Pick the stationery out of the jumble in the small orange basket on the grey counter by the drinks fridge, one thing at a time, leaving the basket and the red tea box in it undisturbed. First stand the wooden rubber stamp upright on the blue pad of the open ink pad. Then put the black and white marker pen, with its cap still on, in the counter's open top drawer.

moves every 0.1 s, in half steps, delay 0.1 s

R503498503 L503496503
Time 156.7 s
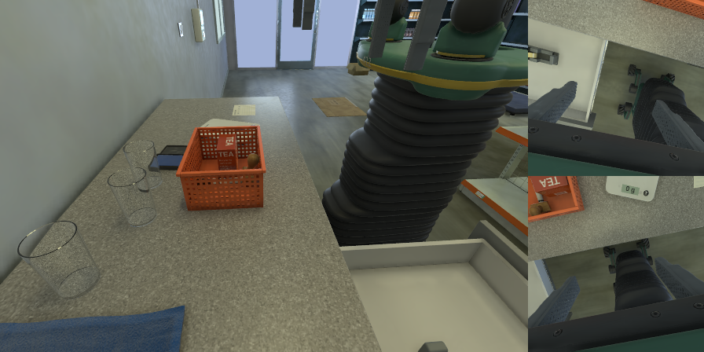C536 R524520449500600500490500599110e581440501 L553528366500600500489500599110e609432413

B505500496
B516501487
B531502476
B544503466
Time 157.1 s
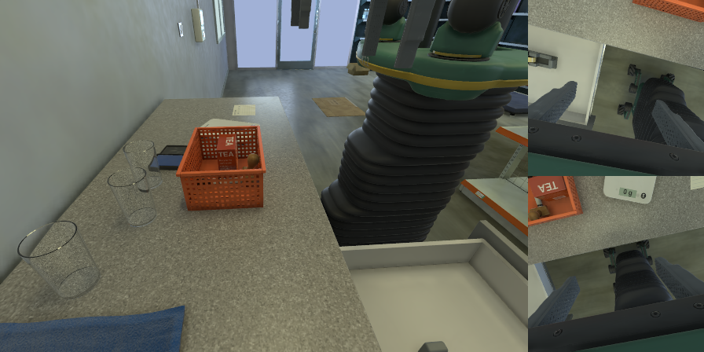C536 R521519451499600500492500600110e578440502 L548528367499600500492500600110e605432413

R482504502 B552503460
B554502458
B551502460
B543502467
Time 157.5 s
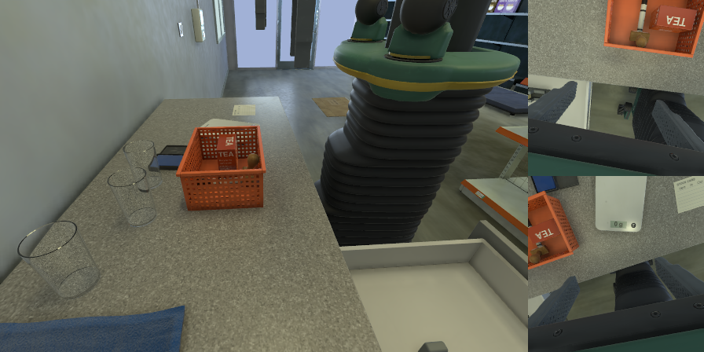C536 R492520461500600500505500600110e561440505 L509529375501600500504500600110e577432414

B530501477
B513500489
hold
hold
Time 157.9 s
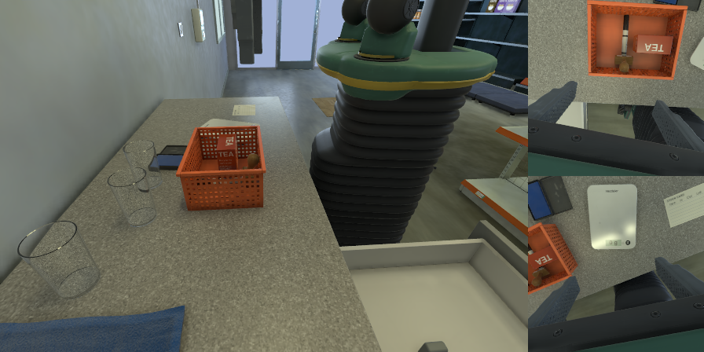C536 R481520469501600500510500599110e550439509 L493529382501600500510500599110e560431417

hold
hold
hold
hold
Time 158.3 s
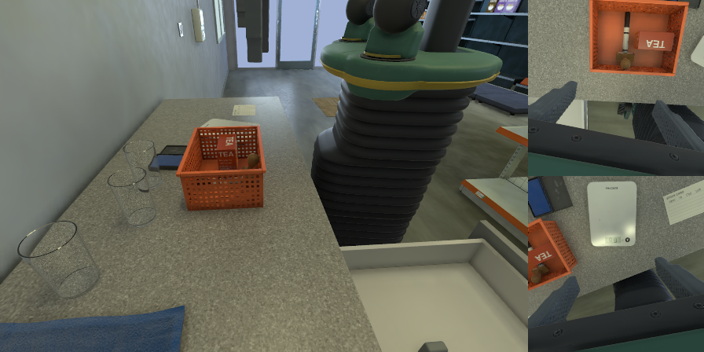C536 R484519468500600500510500599110e550440508 L496528381500600500510500599110e560432416

hold
hold
hold
hold
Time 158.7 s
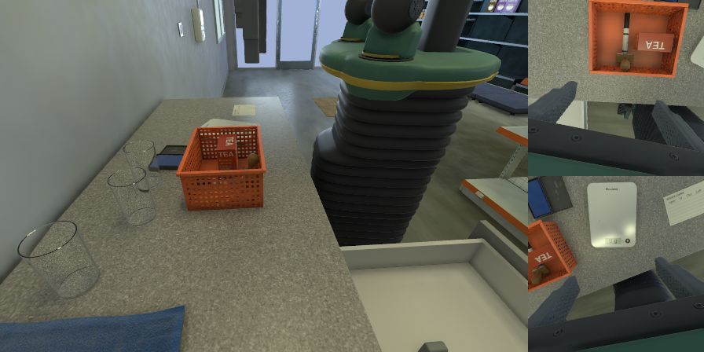C536 R483520469500600500510500599110e550440508 L495528381500600500510500599110e560432416

L499516504503498500460
L496538504506496500460
L497560506508494500460
L496576507511492500462
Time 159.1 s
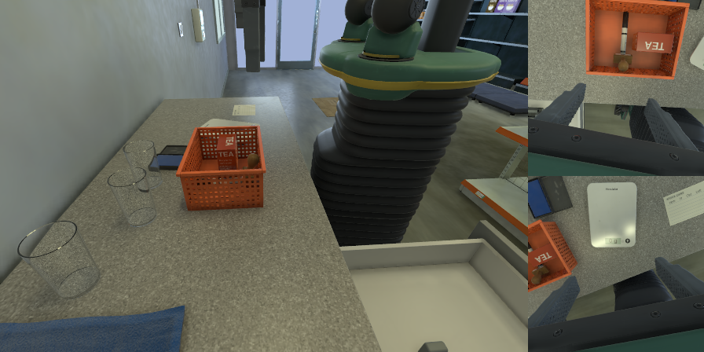C536 R483520469500600500510500599110e550440508 L494534382501600503508497600079e558432415

L497588509513490501500
L495592509513488501500
L495594509514488503500
L493592510514490503500
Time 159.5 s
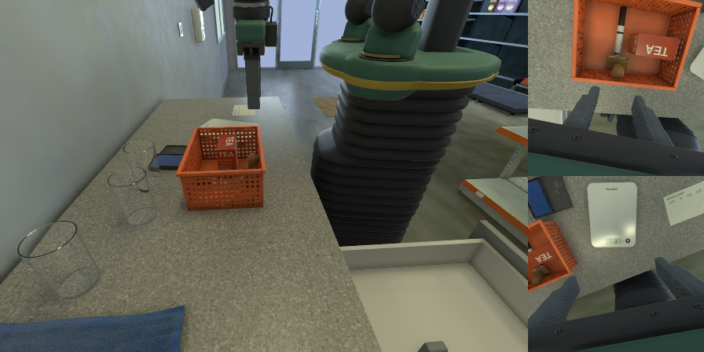C536 R483520469500600500510500599110e550440508 L493553383500599513500487599048e547437409

L495586509513490501500
L496576507510492501500
L497558506507494501500
L500538506506494503500
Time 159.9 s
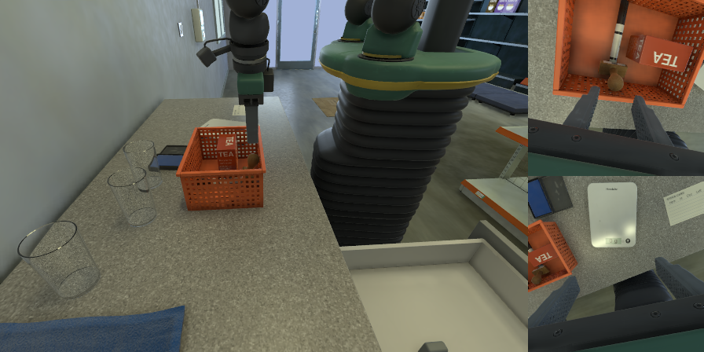C536 R483520468500600500510500599110e550440508 L492570384499598521495479598048e537445399

L502518504
hold
L502496504500500500500
hold
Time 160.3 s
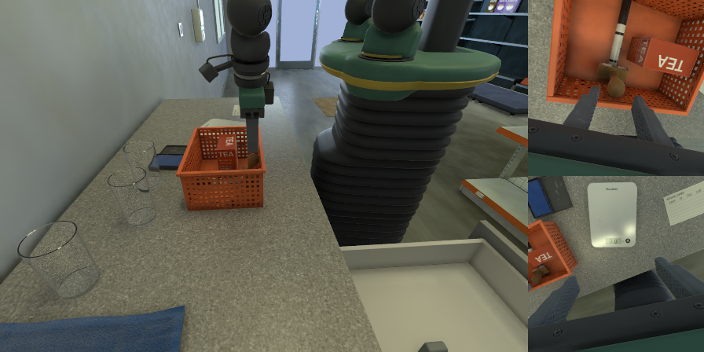C536 R483520469500600500510500599110e550440508 L491576385498597524492476597048e534448396

hold
L503514506500502500500
L502532510
L502540513500502500500
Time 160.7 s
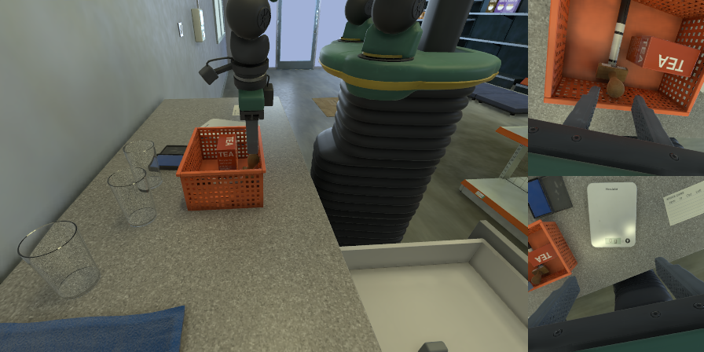C536 R483520469500600500510500599110e550440508 L491578386498597524493476597048e533449396

L500538514499502501500
L502538513
L502538513
L503536511
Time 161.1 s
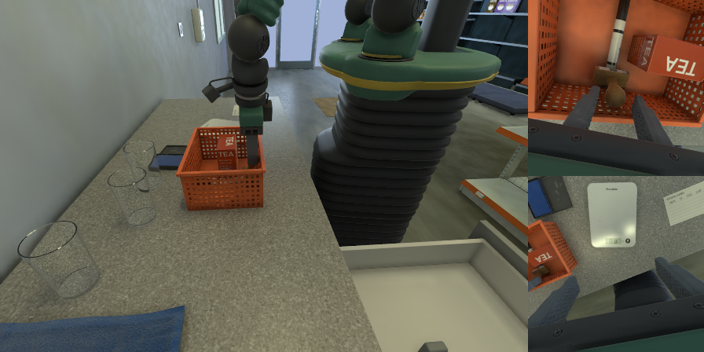C536 R483520469500600500510500599110e550440508 L491587388499597524494476597048e529453393

L502530510
L502516507
L502504504
hold
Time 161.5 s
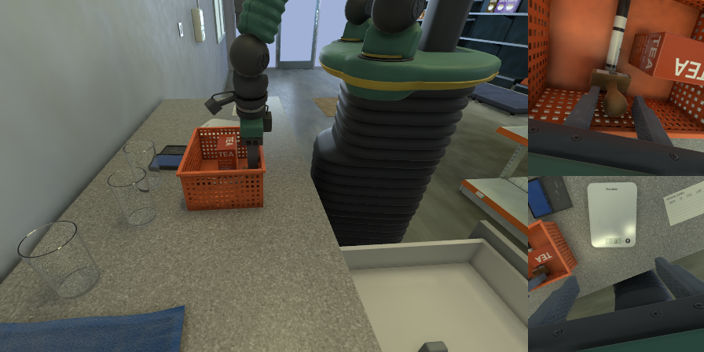C536 R483520468500600500510500599110e550440508 L491593389498597524494476597048e526458391

hold
L503496500500500500474
hold
hold
L503498503
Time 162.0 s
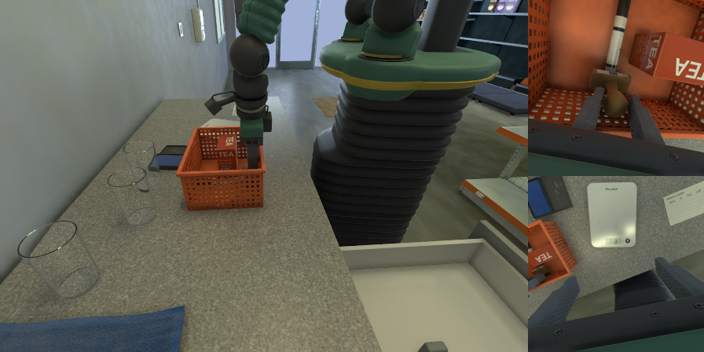C536 R483520469500600500510500599110e550440508 L491593389498597524494476597036e526458391

hold
hold
L503498503500500500490
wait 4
L499476501
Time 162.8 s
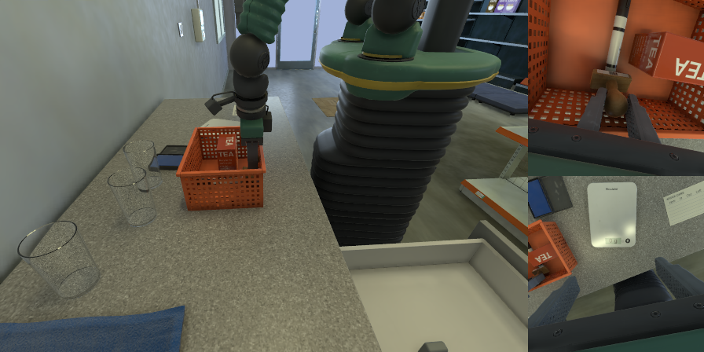C536 R483520469500600500510500599110e550440508 L491593389498597524494476597029e526458391

L496452502
L496430502
L499416504
L497400503500498500500
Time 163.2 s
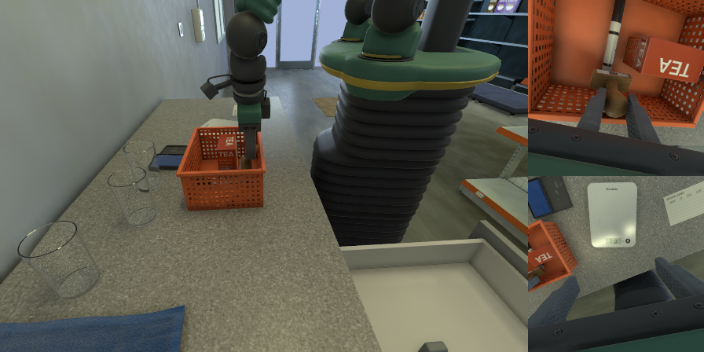C536 R483520468500600500510500599110e550440508 L490583389498597523494476597029e529453394

L492396506501494499500
L469416515504482496500
L450444524507470493500
L437468528507464493500
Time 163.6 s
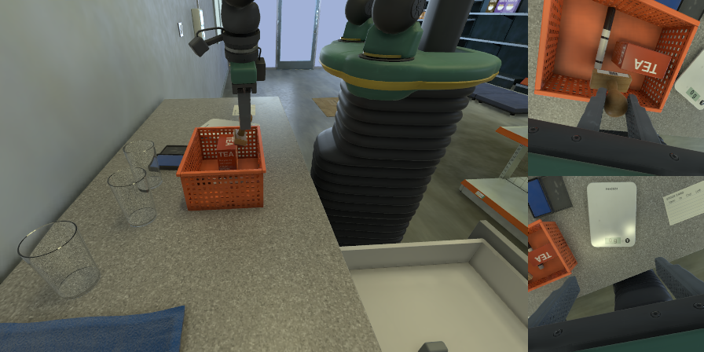C536 R483520469500600500510500599110e550440508 L485564391498597525485475596029e537444402

L434484528507462493500
L434492528507462493500
L437492528506460494500
L440494528506460494500
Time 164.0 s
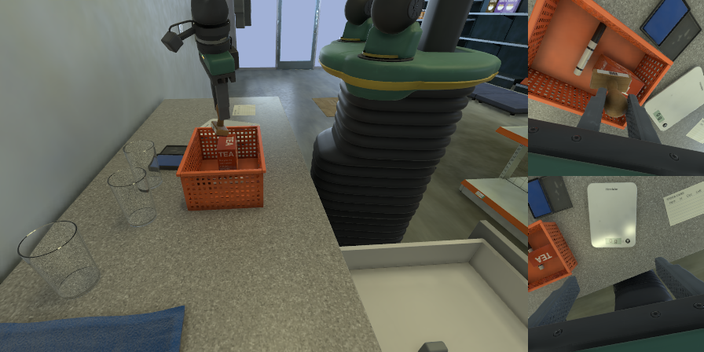C536 R483520469500600500510500599110e550440508 L471561397497596529458473586029e531447404

L438494530507462496500
L437496528507464496500
L437496528506462494500
L437496528507462493500
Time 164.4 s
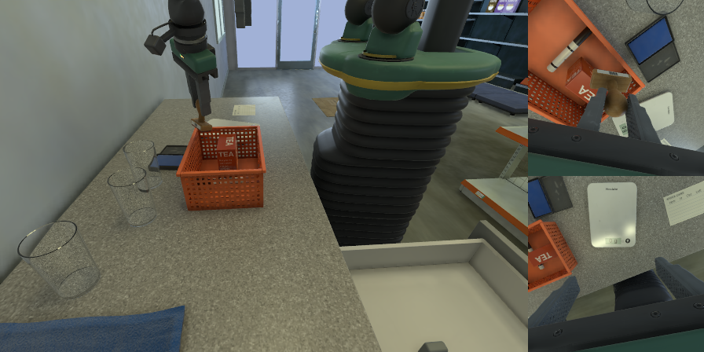C536 R483520469500600500510500599110e550440508 L458561402493595532434472570029e524452406

L437496528508462494500
L437498528507462496500
L438500527506462494500
L438506527506462494500
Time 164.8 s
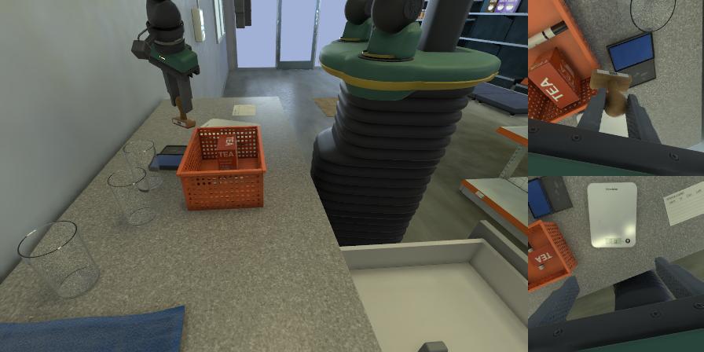C536 R483520469500600500510500599110e550440508 L444561408489593534416473547029e517459409

L438518527506462494500
L438538527506462494500
L444558524506464494500
L459576519504474498500
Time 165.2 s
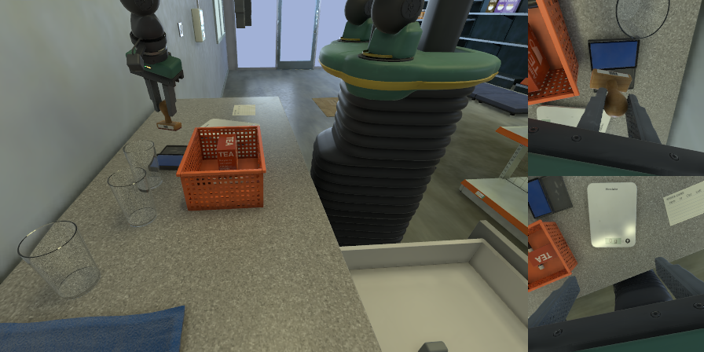C536 R483520469500600500510500599110e550440508 L432566413486593534406477525029e509469411

L476584510503486500500
L493572504501494501500
L501552501
L506524500
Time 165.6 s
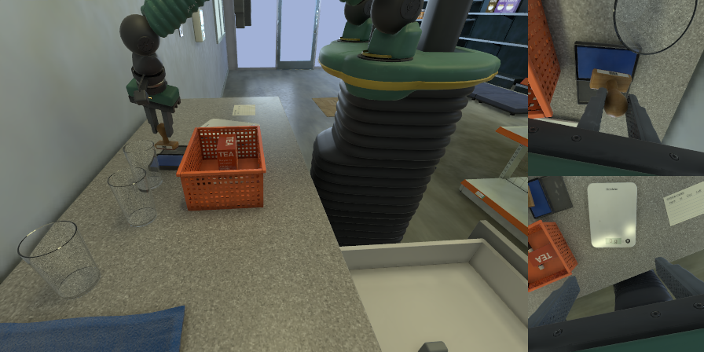C536 R483520469500600500510500599110e550440508 L425584415483592535403478512029e503482411

L504504501
hold
hold
hold
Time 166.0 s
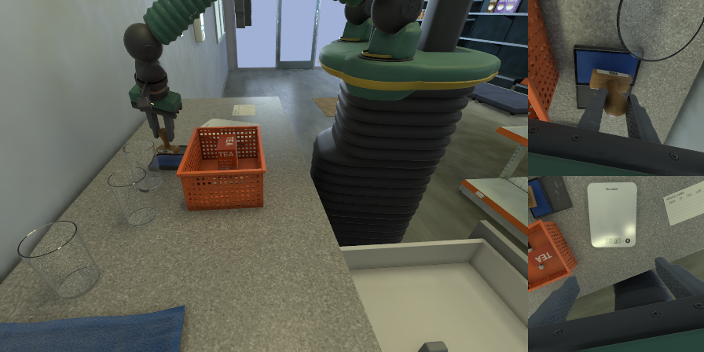C536 R483520469500600500510500599110e550439508 L426586415483592535403477512029e503483411

hold
hold
L506494503
L506492503
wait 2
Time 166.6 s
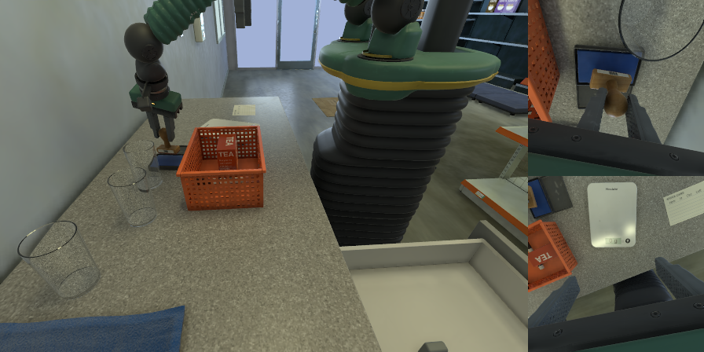C536 R483520469500600500510500599110e550440508 L426586415483592535403477512029e503483411

hold
L503512503501500501500
L503524503
L503526503503500503500
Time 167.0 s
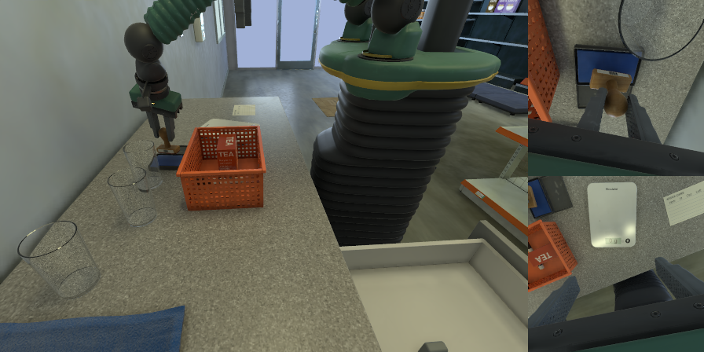C536 R483520469500600500510500599110e550440508 L426587415483592535403477512029e503483411

L503522503
L503518503
L503514503
L503506503
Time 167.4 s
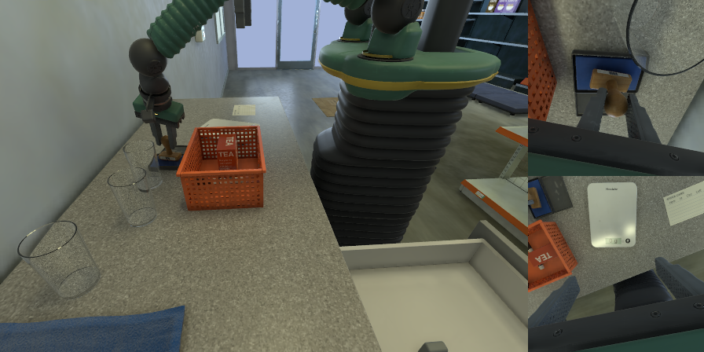C536 R483520468500600500510500599110e550440508 L426593416482591536404476512029e502487409

L503502500500502500500
hold
hold
hold
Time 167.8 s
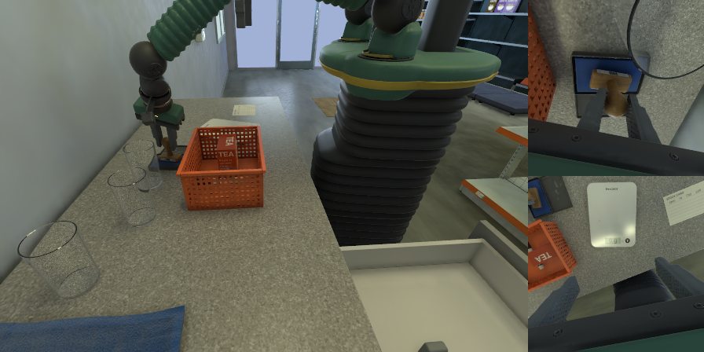C536 R483520469500600500510500599110e550440508 L426593416482591537404476512029e502489409

L501498501
hold
hold
hold
L503496503
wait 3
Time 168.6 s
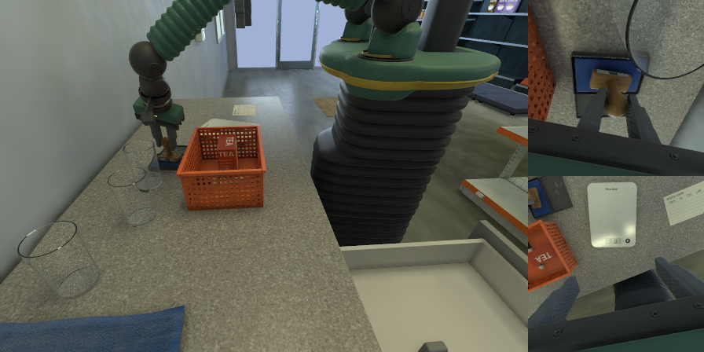C536 R483520469500600500510500599110e550440508 L426593416482591536404476512029e502488409

L501496501500500500526
hold
hold
L504496501
hold
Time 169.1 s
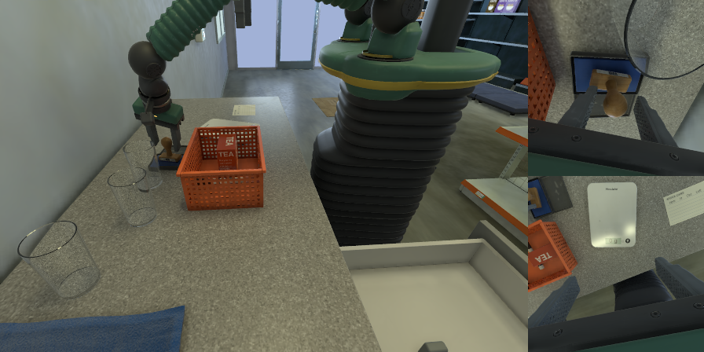C536 R483520469500600500510500599110e550440508 L425593415482591536404476512055e502489409

hold
L504494501
L508480494
L512462487
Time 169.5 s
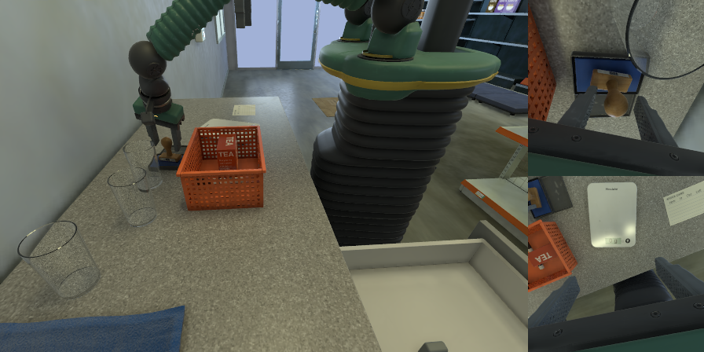C536 R483520469500600500510500599110e550440508 L426593415482591536404476512055e502488409

L514440483
L517428480
L522422480497508500500
L529424478494516500485
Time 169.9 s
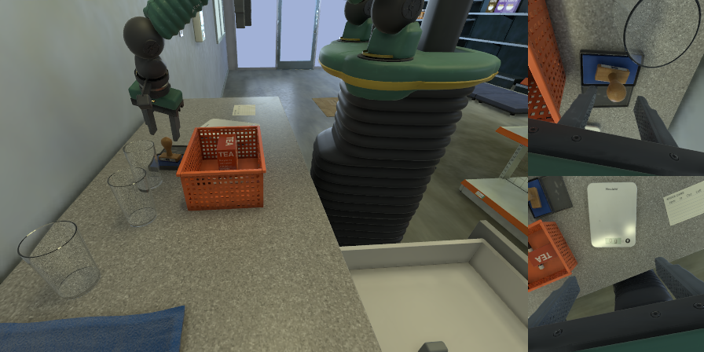C536 R483520469500600500510500599110e550440508 L428583412482591536404476512055e505480408

L536446479492526500500
L542470479490534502500
L543488478487536502500
L543492478487536502500
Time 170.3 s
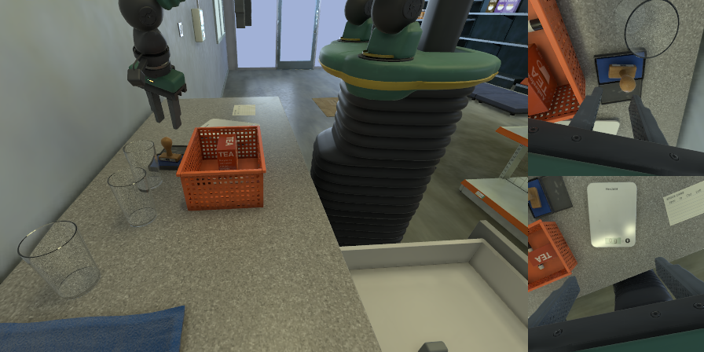C536 R483520469500600500510500599110e550440508 L436572406488593533409476533040e509471407

L542496479487538502500
L542498479487538502500
L543500481487536502500
L542500482487536502500
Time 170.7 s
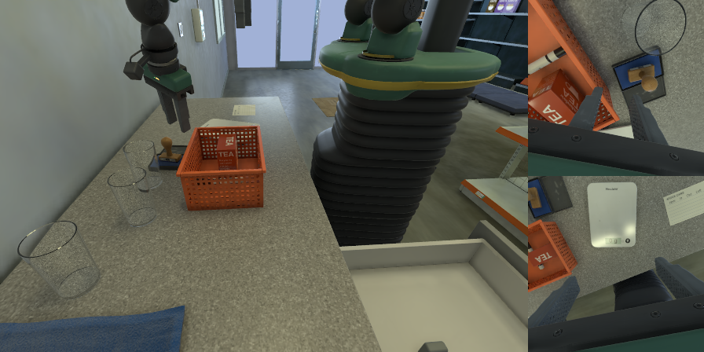C536 R483520469500600500510500599110e550440508 L444572401494596527422479558040e512467407

L541502481487536502500
L542502479487536502500
L542502479487536502500
L539502479487536502500
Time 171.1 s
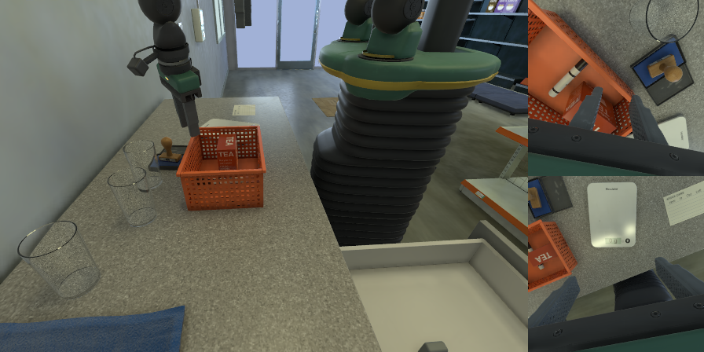C536 R483520469500600500510500599110e550440508 L452573396498598519440484579040e514463407

L539502479487536502500
L542500479486536503500
L542502479486536503500
L539502479487536502500
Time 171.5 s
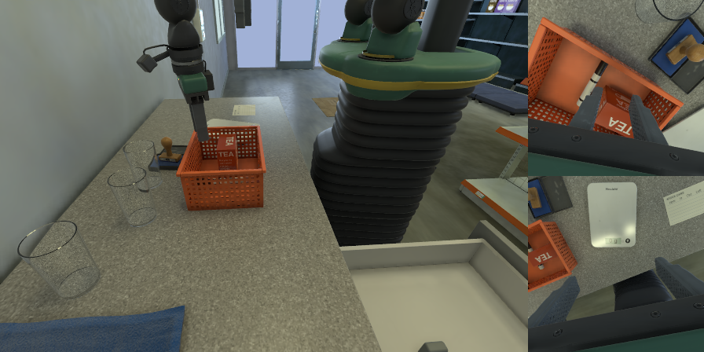C536 R483520469500600500510500599110e550440508 L460574392500599510464491593040e518458408

L535500481487534502500
L534500482490530502500
L528500488492524500500
L521500492494518500500
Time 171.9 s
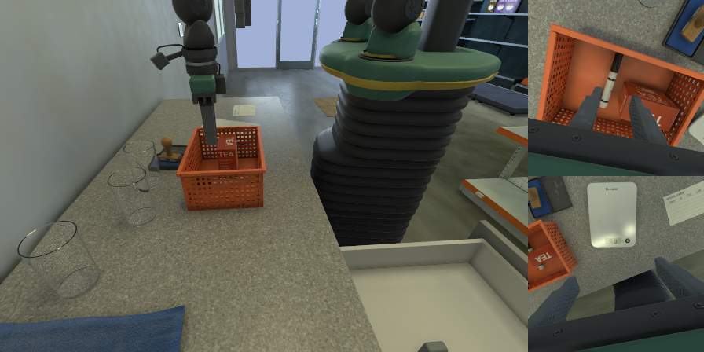C536 R483520469500600500510500599110e550440508 L467575387500600502487498599040e521454408

hold
L504496498497502500500
hold
hold
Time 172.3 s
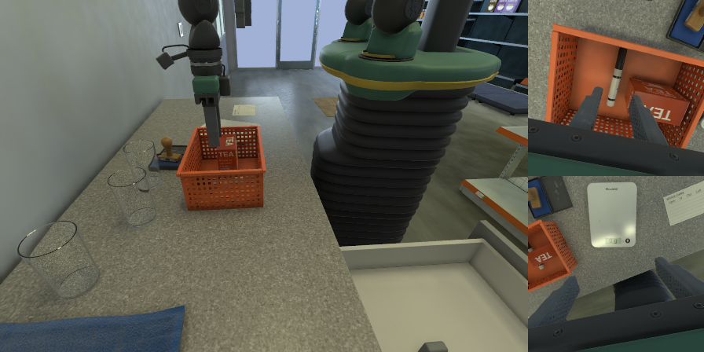C536 R483520469500600500510500599110e550440508 L469575386500600500493500600040e522453408

hold
L503516494507500501490
L503538486513500501500
L503562486513500501500
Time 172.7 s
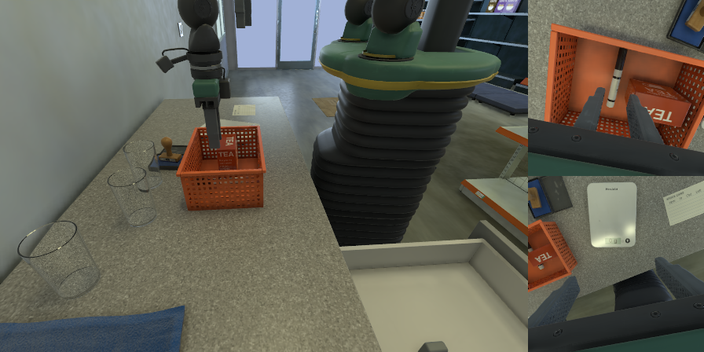C536 R483520469500600500510500599110e550440508 L469578385500600503493497600030e522454407

L503578494509500503500
L503582503
L502574510
L503558511
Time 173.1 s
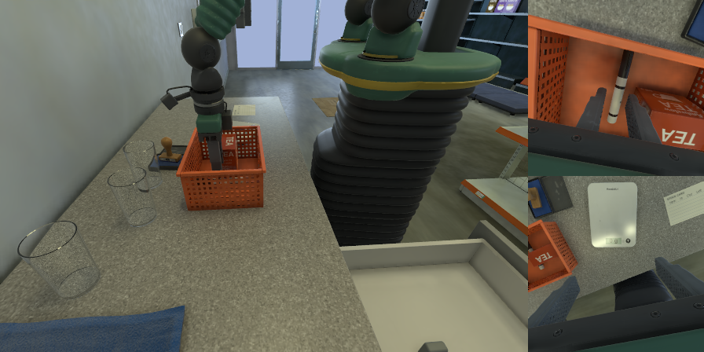C536 R483520468500600500510500599110e550440508 L469594384500600508493492599030e516464399

L503544511
L503534508
L500528506
L502516504
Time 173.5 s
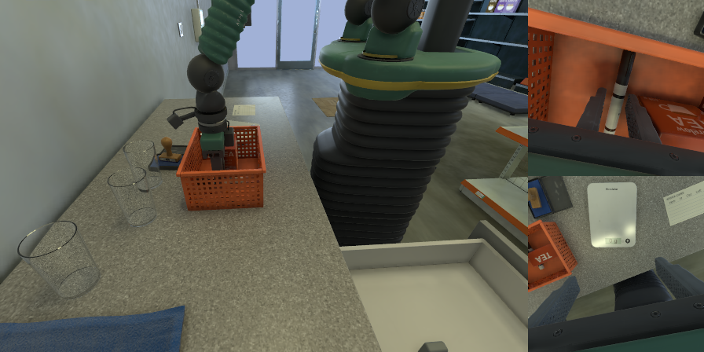C536 R483520469500600500510500599110e550440508 L469604386499600508493492599030e512471398

L503506503
hold
L501496501
hold
L501496501500500500482
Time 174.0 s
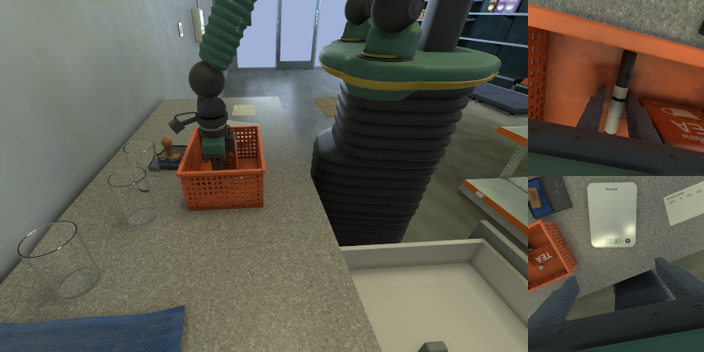C536 R483520469500600500510500599110e550440508 L469606386499600508493492599030e511473397

hold
hold
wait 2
L503496503500500500495
hold
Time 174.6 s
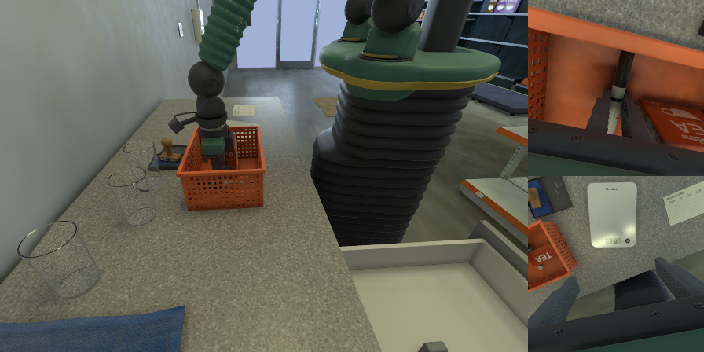C536 R483520469500600500510500599110e550440508 L469606386499600508493492599017e511473397

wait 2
L506476497
L510452493
L513434493
L513422495
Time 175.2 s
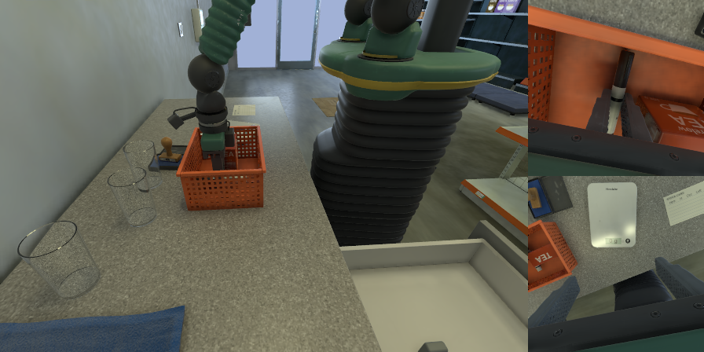C536 R483520469500600500510500599110e550440508 L469604385499600508493492599017e513470398

L508408497
L507398498
L524400492
L545412482
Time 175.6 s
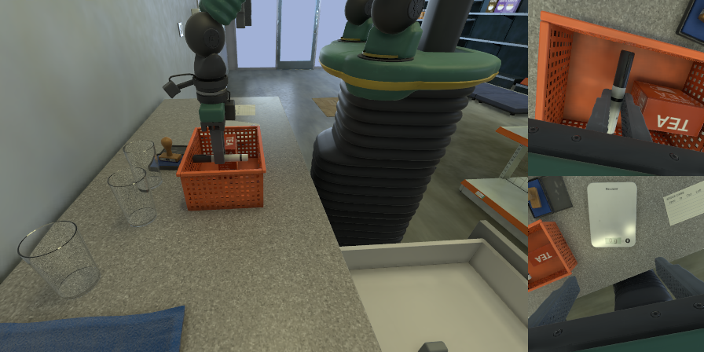C536 R483520469500600500510500599110e550440508 L471584384499600508493492599017e521458400

L571440469
L591466460
L599486454
L601496453
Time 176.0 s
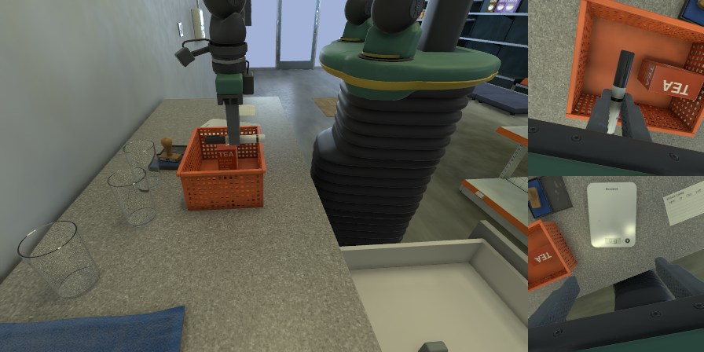C536 R483520469500600500510500599110e550440508 L484571378499600508493492599017e533447400

L601500453
L599500454
L599498454
L601498455
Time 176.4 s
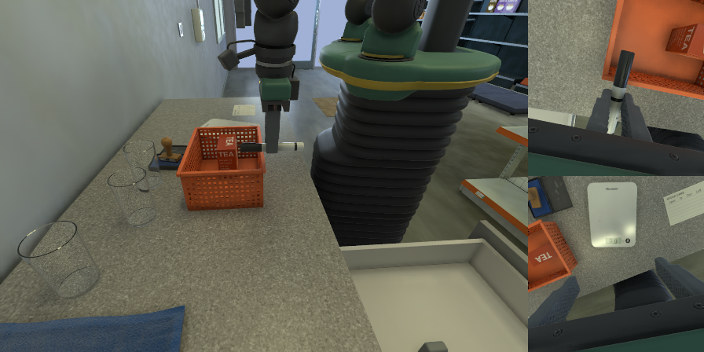C536 R483520468500600500510500599110e550440508 L505571367499600508493492599017e543443396

L602498454
L602500454
L601500453
L599500454
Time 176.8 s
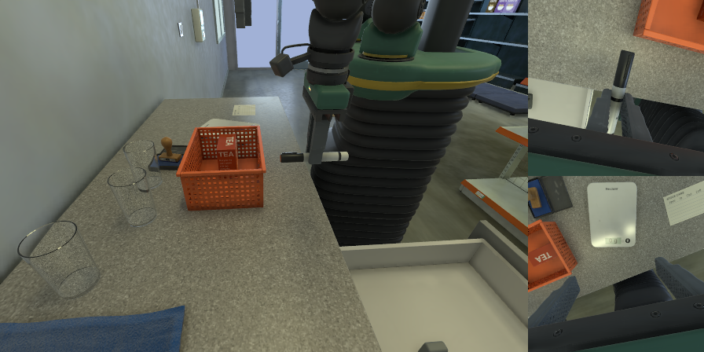C536 R483520469500600500510500599110e550440508 L526572357499600508493492599017e552441392

L599498454
L601498455
L601500455
L599504454
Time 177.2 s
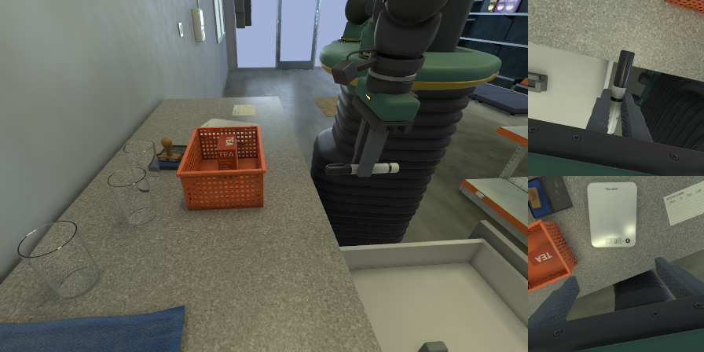C536 R483520469500600500510500599110e550440508 L544572348499600508493492599017e561441387

L599514454
L597526457
L588542460
L580558463
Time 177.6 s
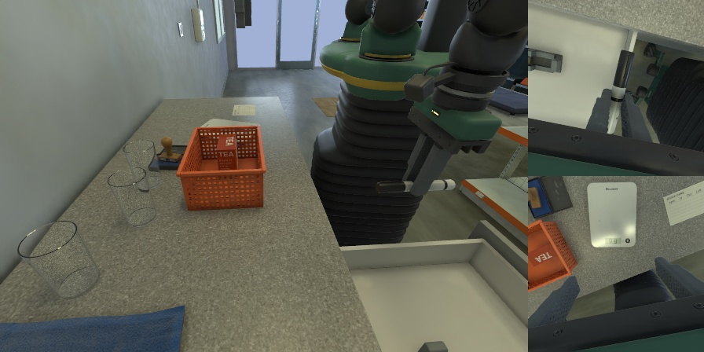C536 R483520469500600500510500599110e550440508 L567576337499600509493491599017e569445379

L566576469
L550588476
L532598487
L518602493
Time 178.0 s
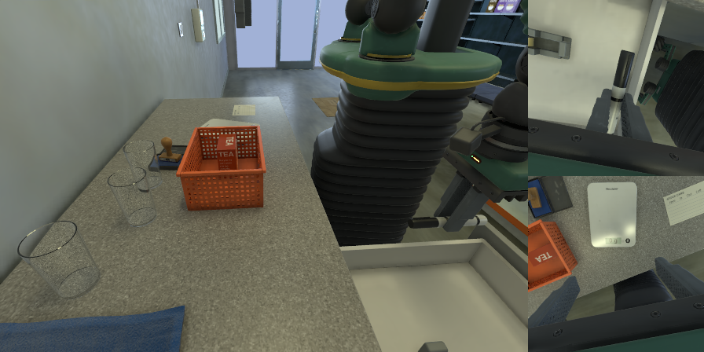C536 R483520469500600500510500599110e550440508 L580589331499600509493491599017e576457365

L508606497
L503606500
L499606501
L499604501
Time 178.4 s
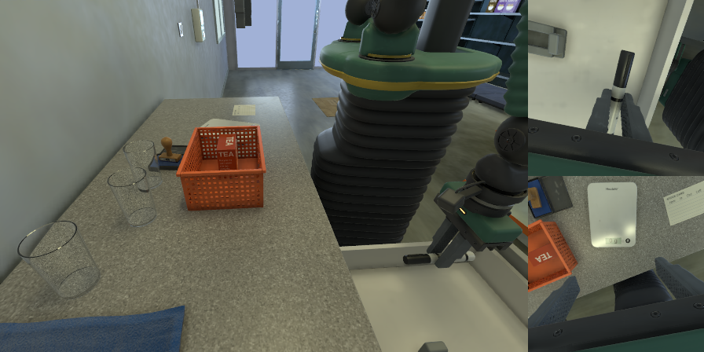C536 R483520469500600500510500599110e550440508 L584614329499600509493491599017e579474354

L499598501
L499588501
L500566503
L501544501
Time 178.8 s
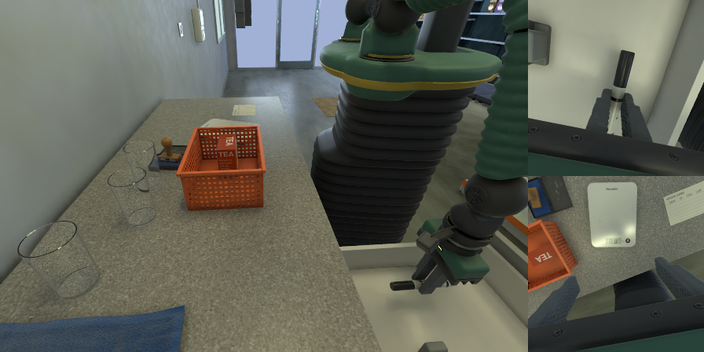C536 R483520468500600500510500599110e550440508 L583636329499600509493491599017e580493348

L501530501
L501522501
L501512501
hold
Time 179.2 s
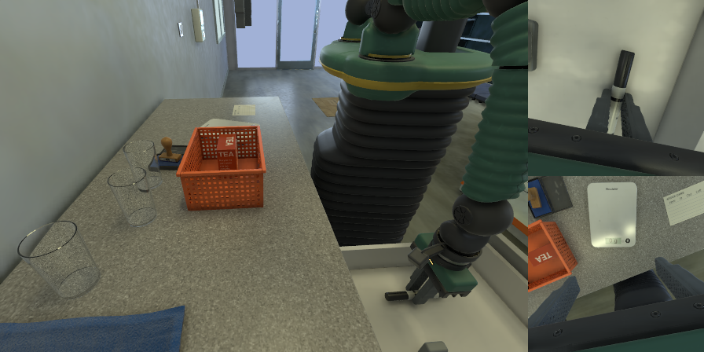C536 R483520469500600500510500599110e550440508 L583644329499600508493492599017e580501347

L501498501
hold
hold
L500498503500500500523
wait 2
L501498501
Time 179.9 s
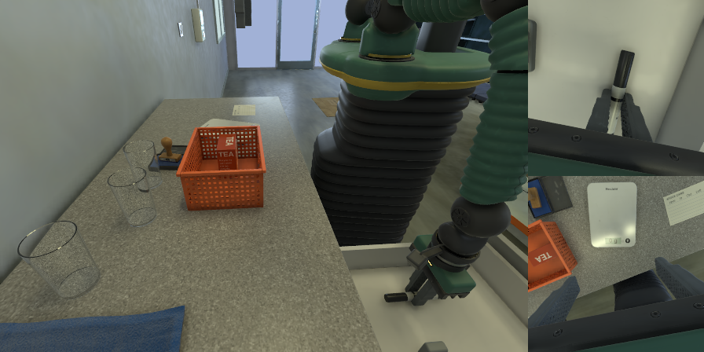C536 R483520469500600500510500599110e550440508 L583645329499600508493492599017e580502347

hold
hold
hold
L501496501
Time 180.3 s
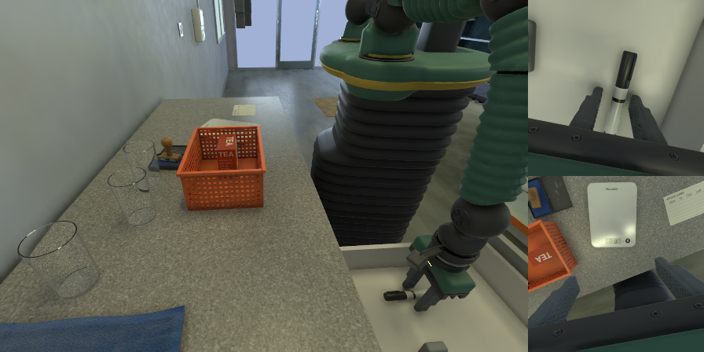C536 R483520469500600500510500599110e550440508 L583645329499600508493492599040e580502347

L501486501
L501468501
L501444501
L501422501e489430512
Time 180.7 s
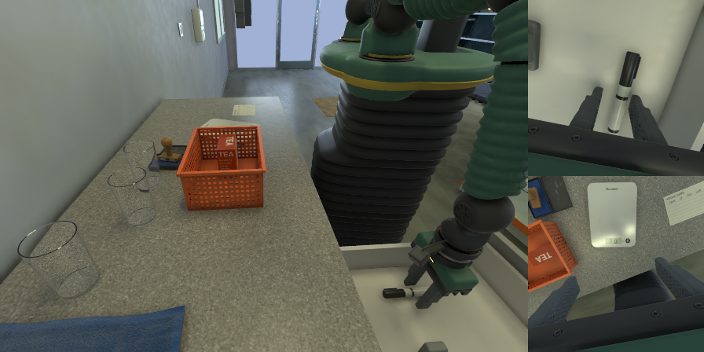C536 R483520468500600500510500599110e550440508 L583641329499600508493492599040e580499347

L501406501
L502400504
L502396504
L500396503
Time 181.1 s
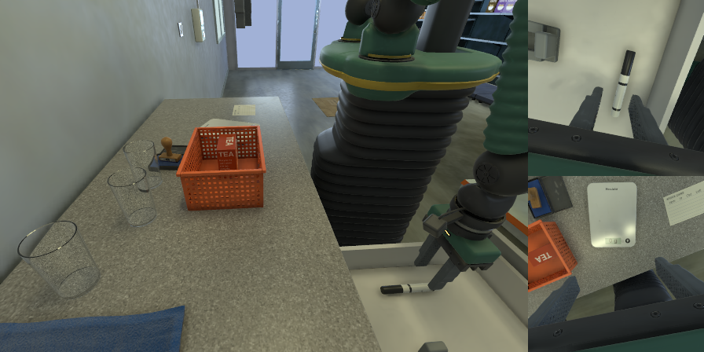C536 R483520469500600500510500599110e550440508 L583622329499600507493493599040e579482351

L501400501
L503406503
L503420503
L501440501
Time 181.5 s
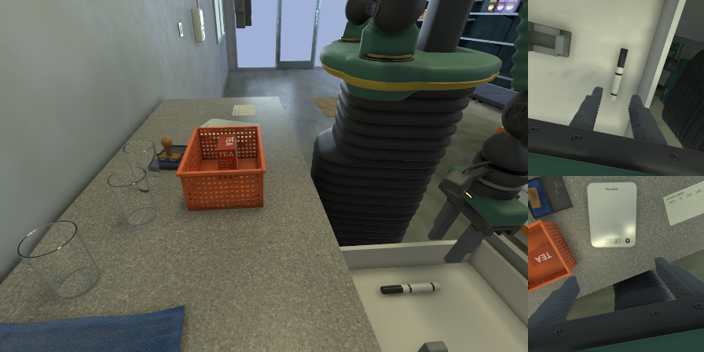C536 R483520469500600500510500599110e550440508 L583602329499600507493493599040e578465359

L501464501
L501482501
L501494501
hold
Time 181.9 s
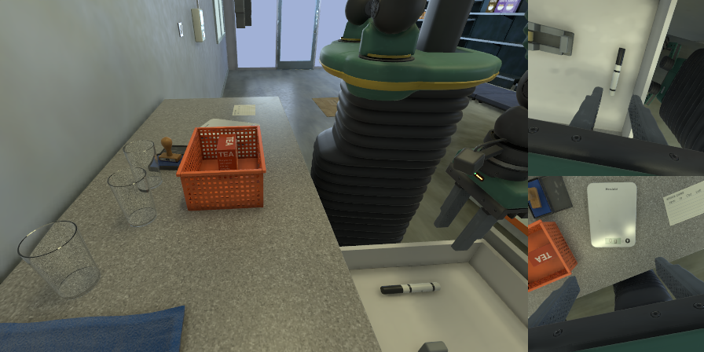C536 R483520469500600500510500599110e550440508 L583595329499600508493492599040e577460363

hold
hold
hold
hold
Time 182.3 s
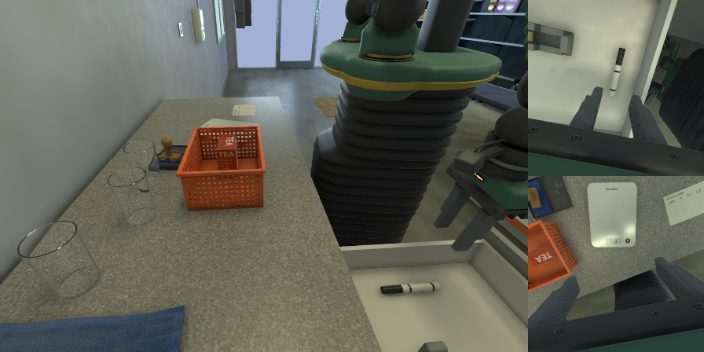C536 R483520469500600500510500599110e550440508 L583596329499600508493492599040e577460363

hold
hold
hold
hold
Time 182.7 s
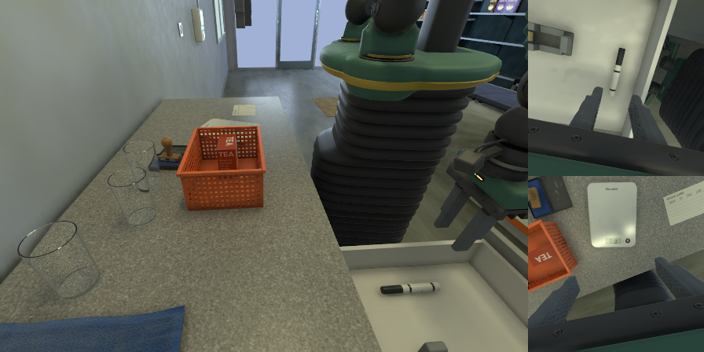C536 R483520469500600500510500599110e550440508 L583596329499600508493492599040e577460363

done
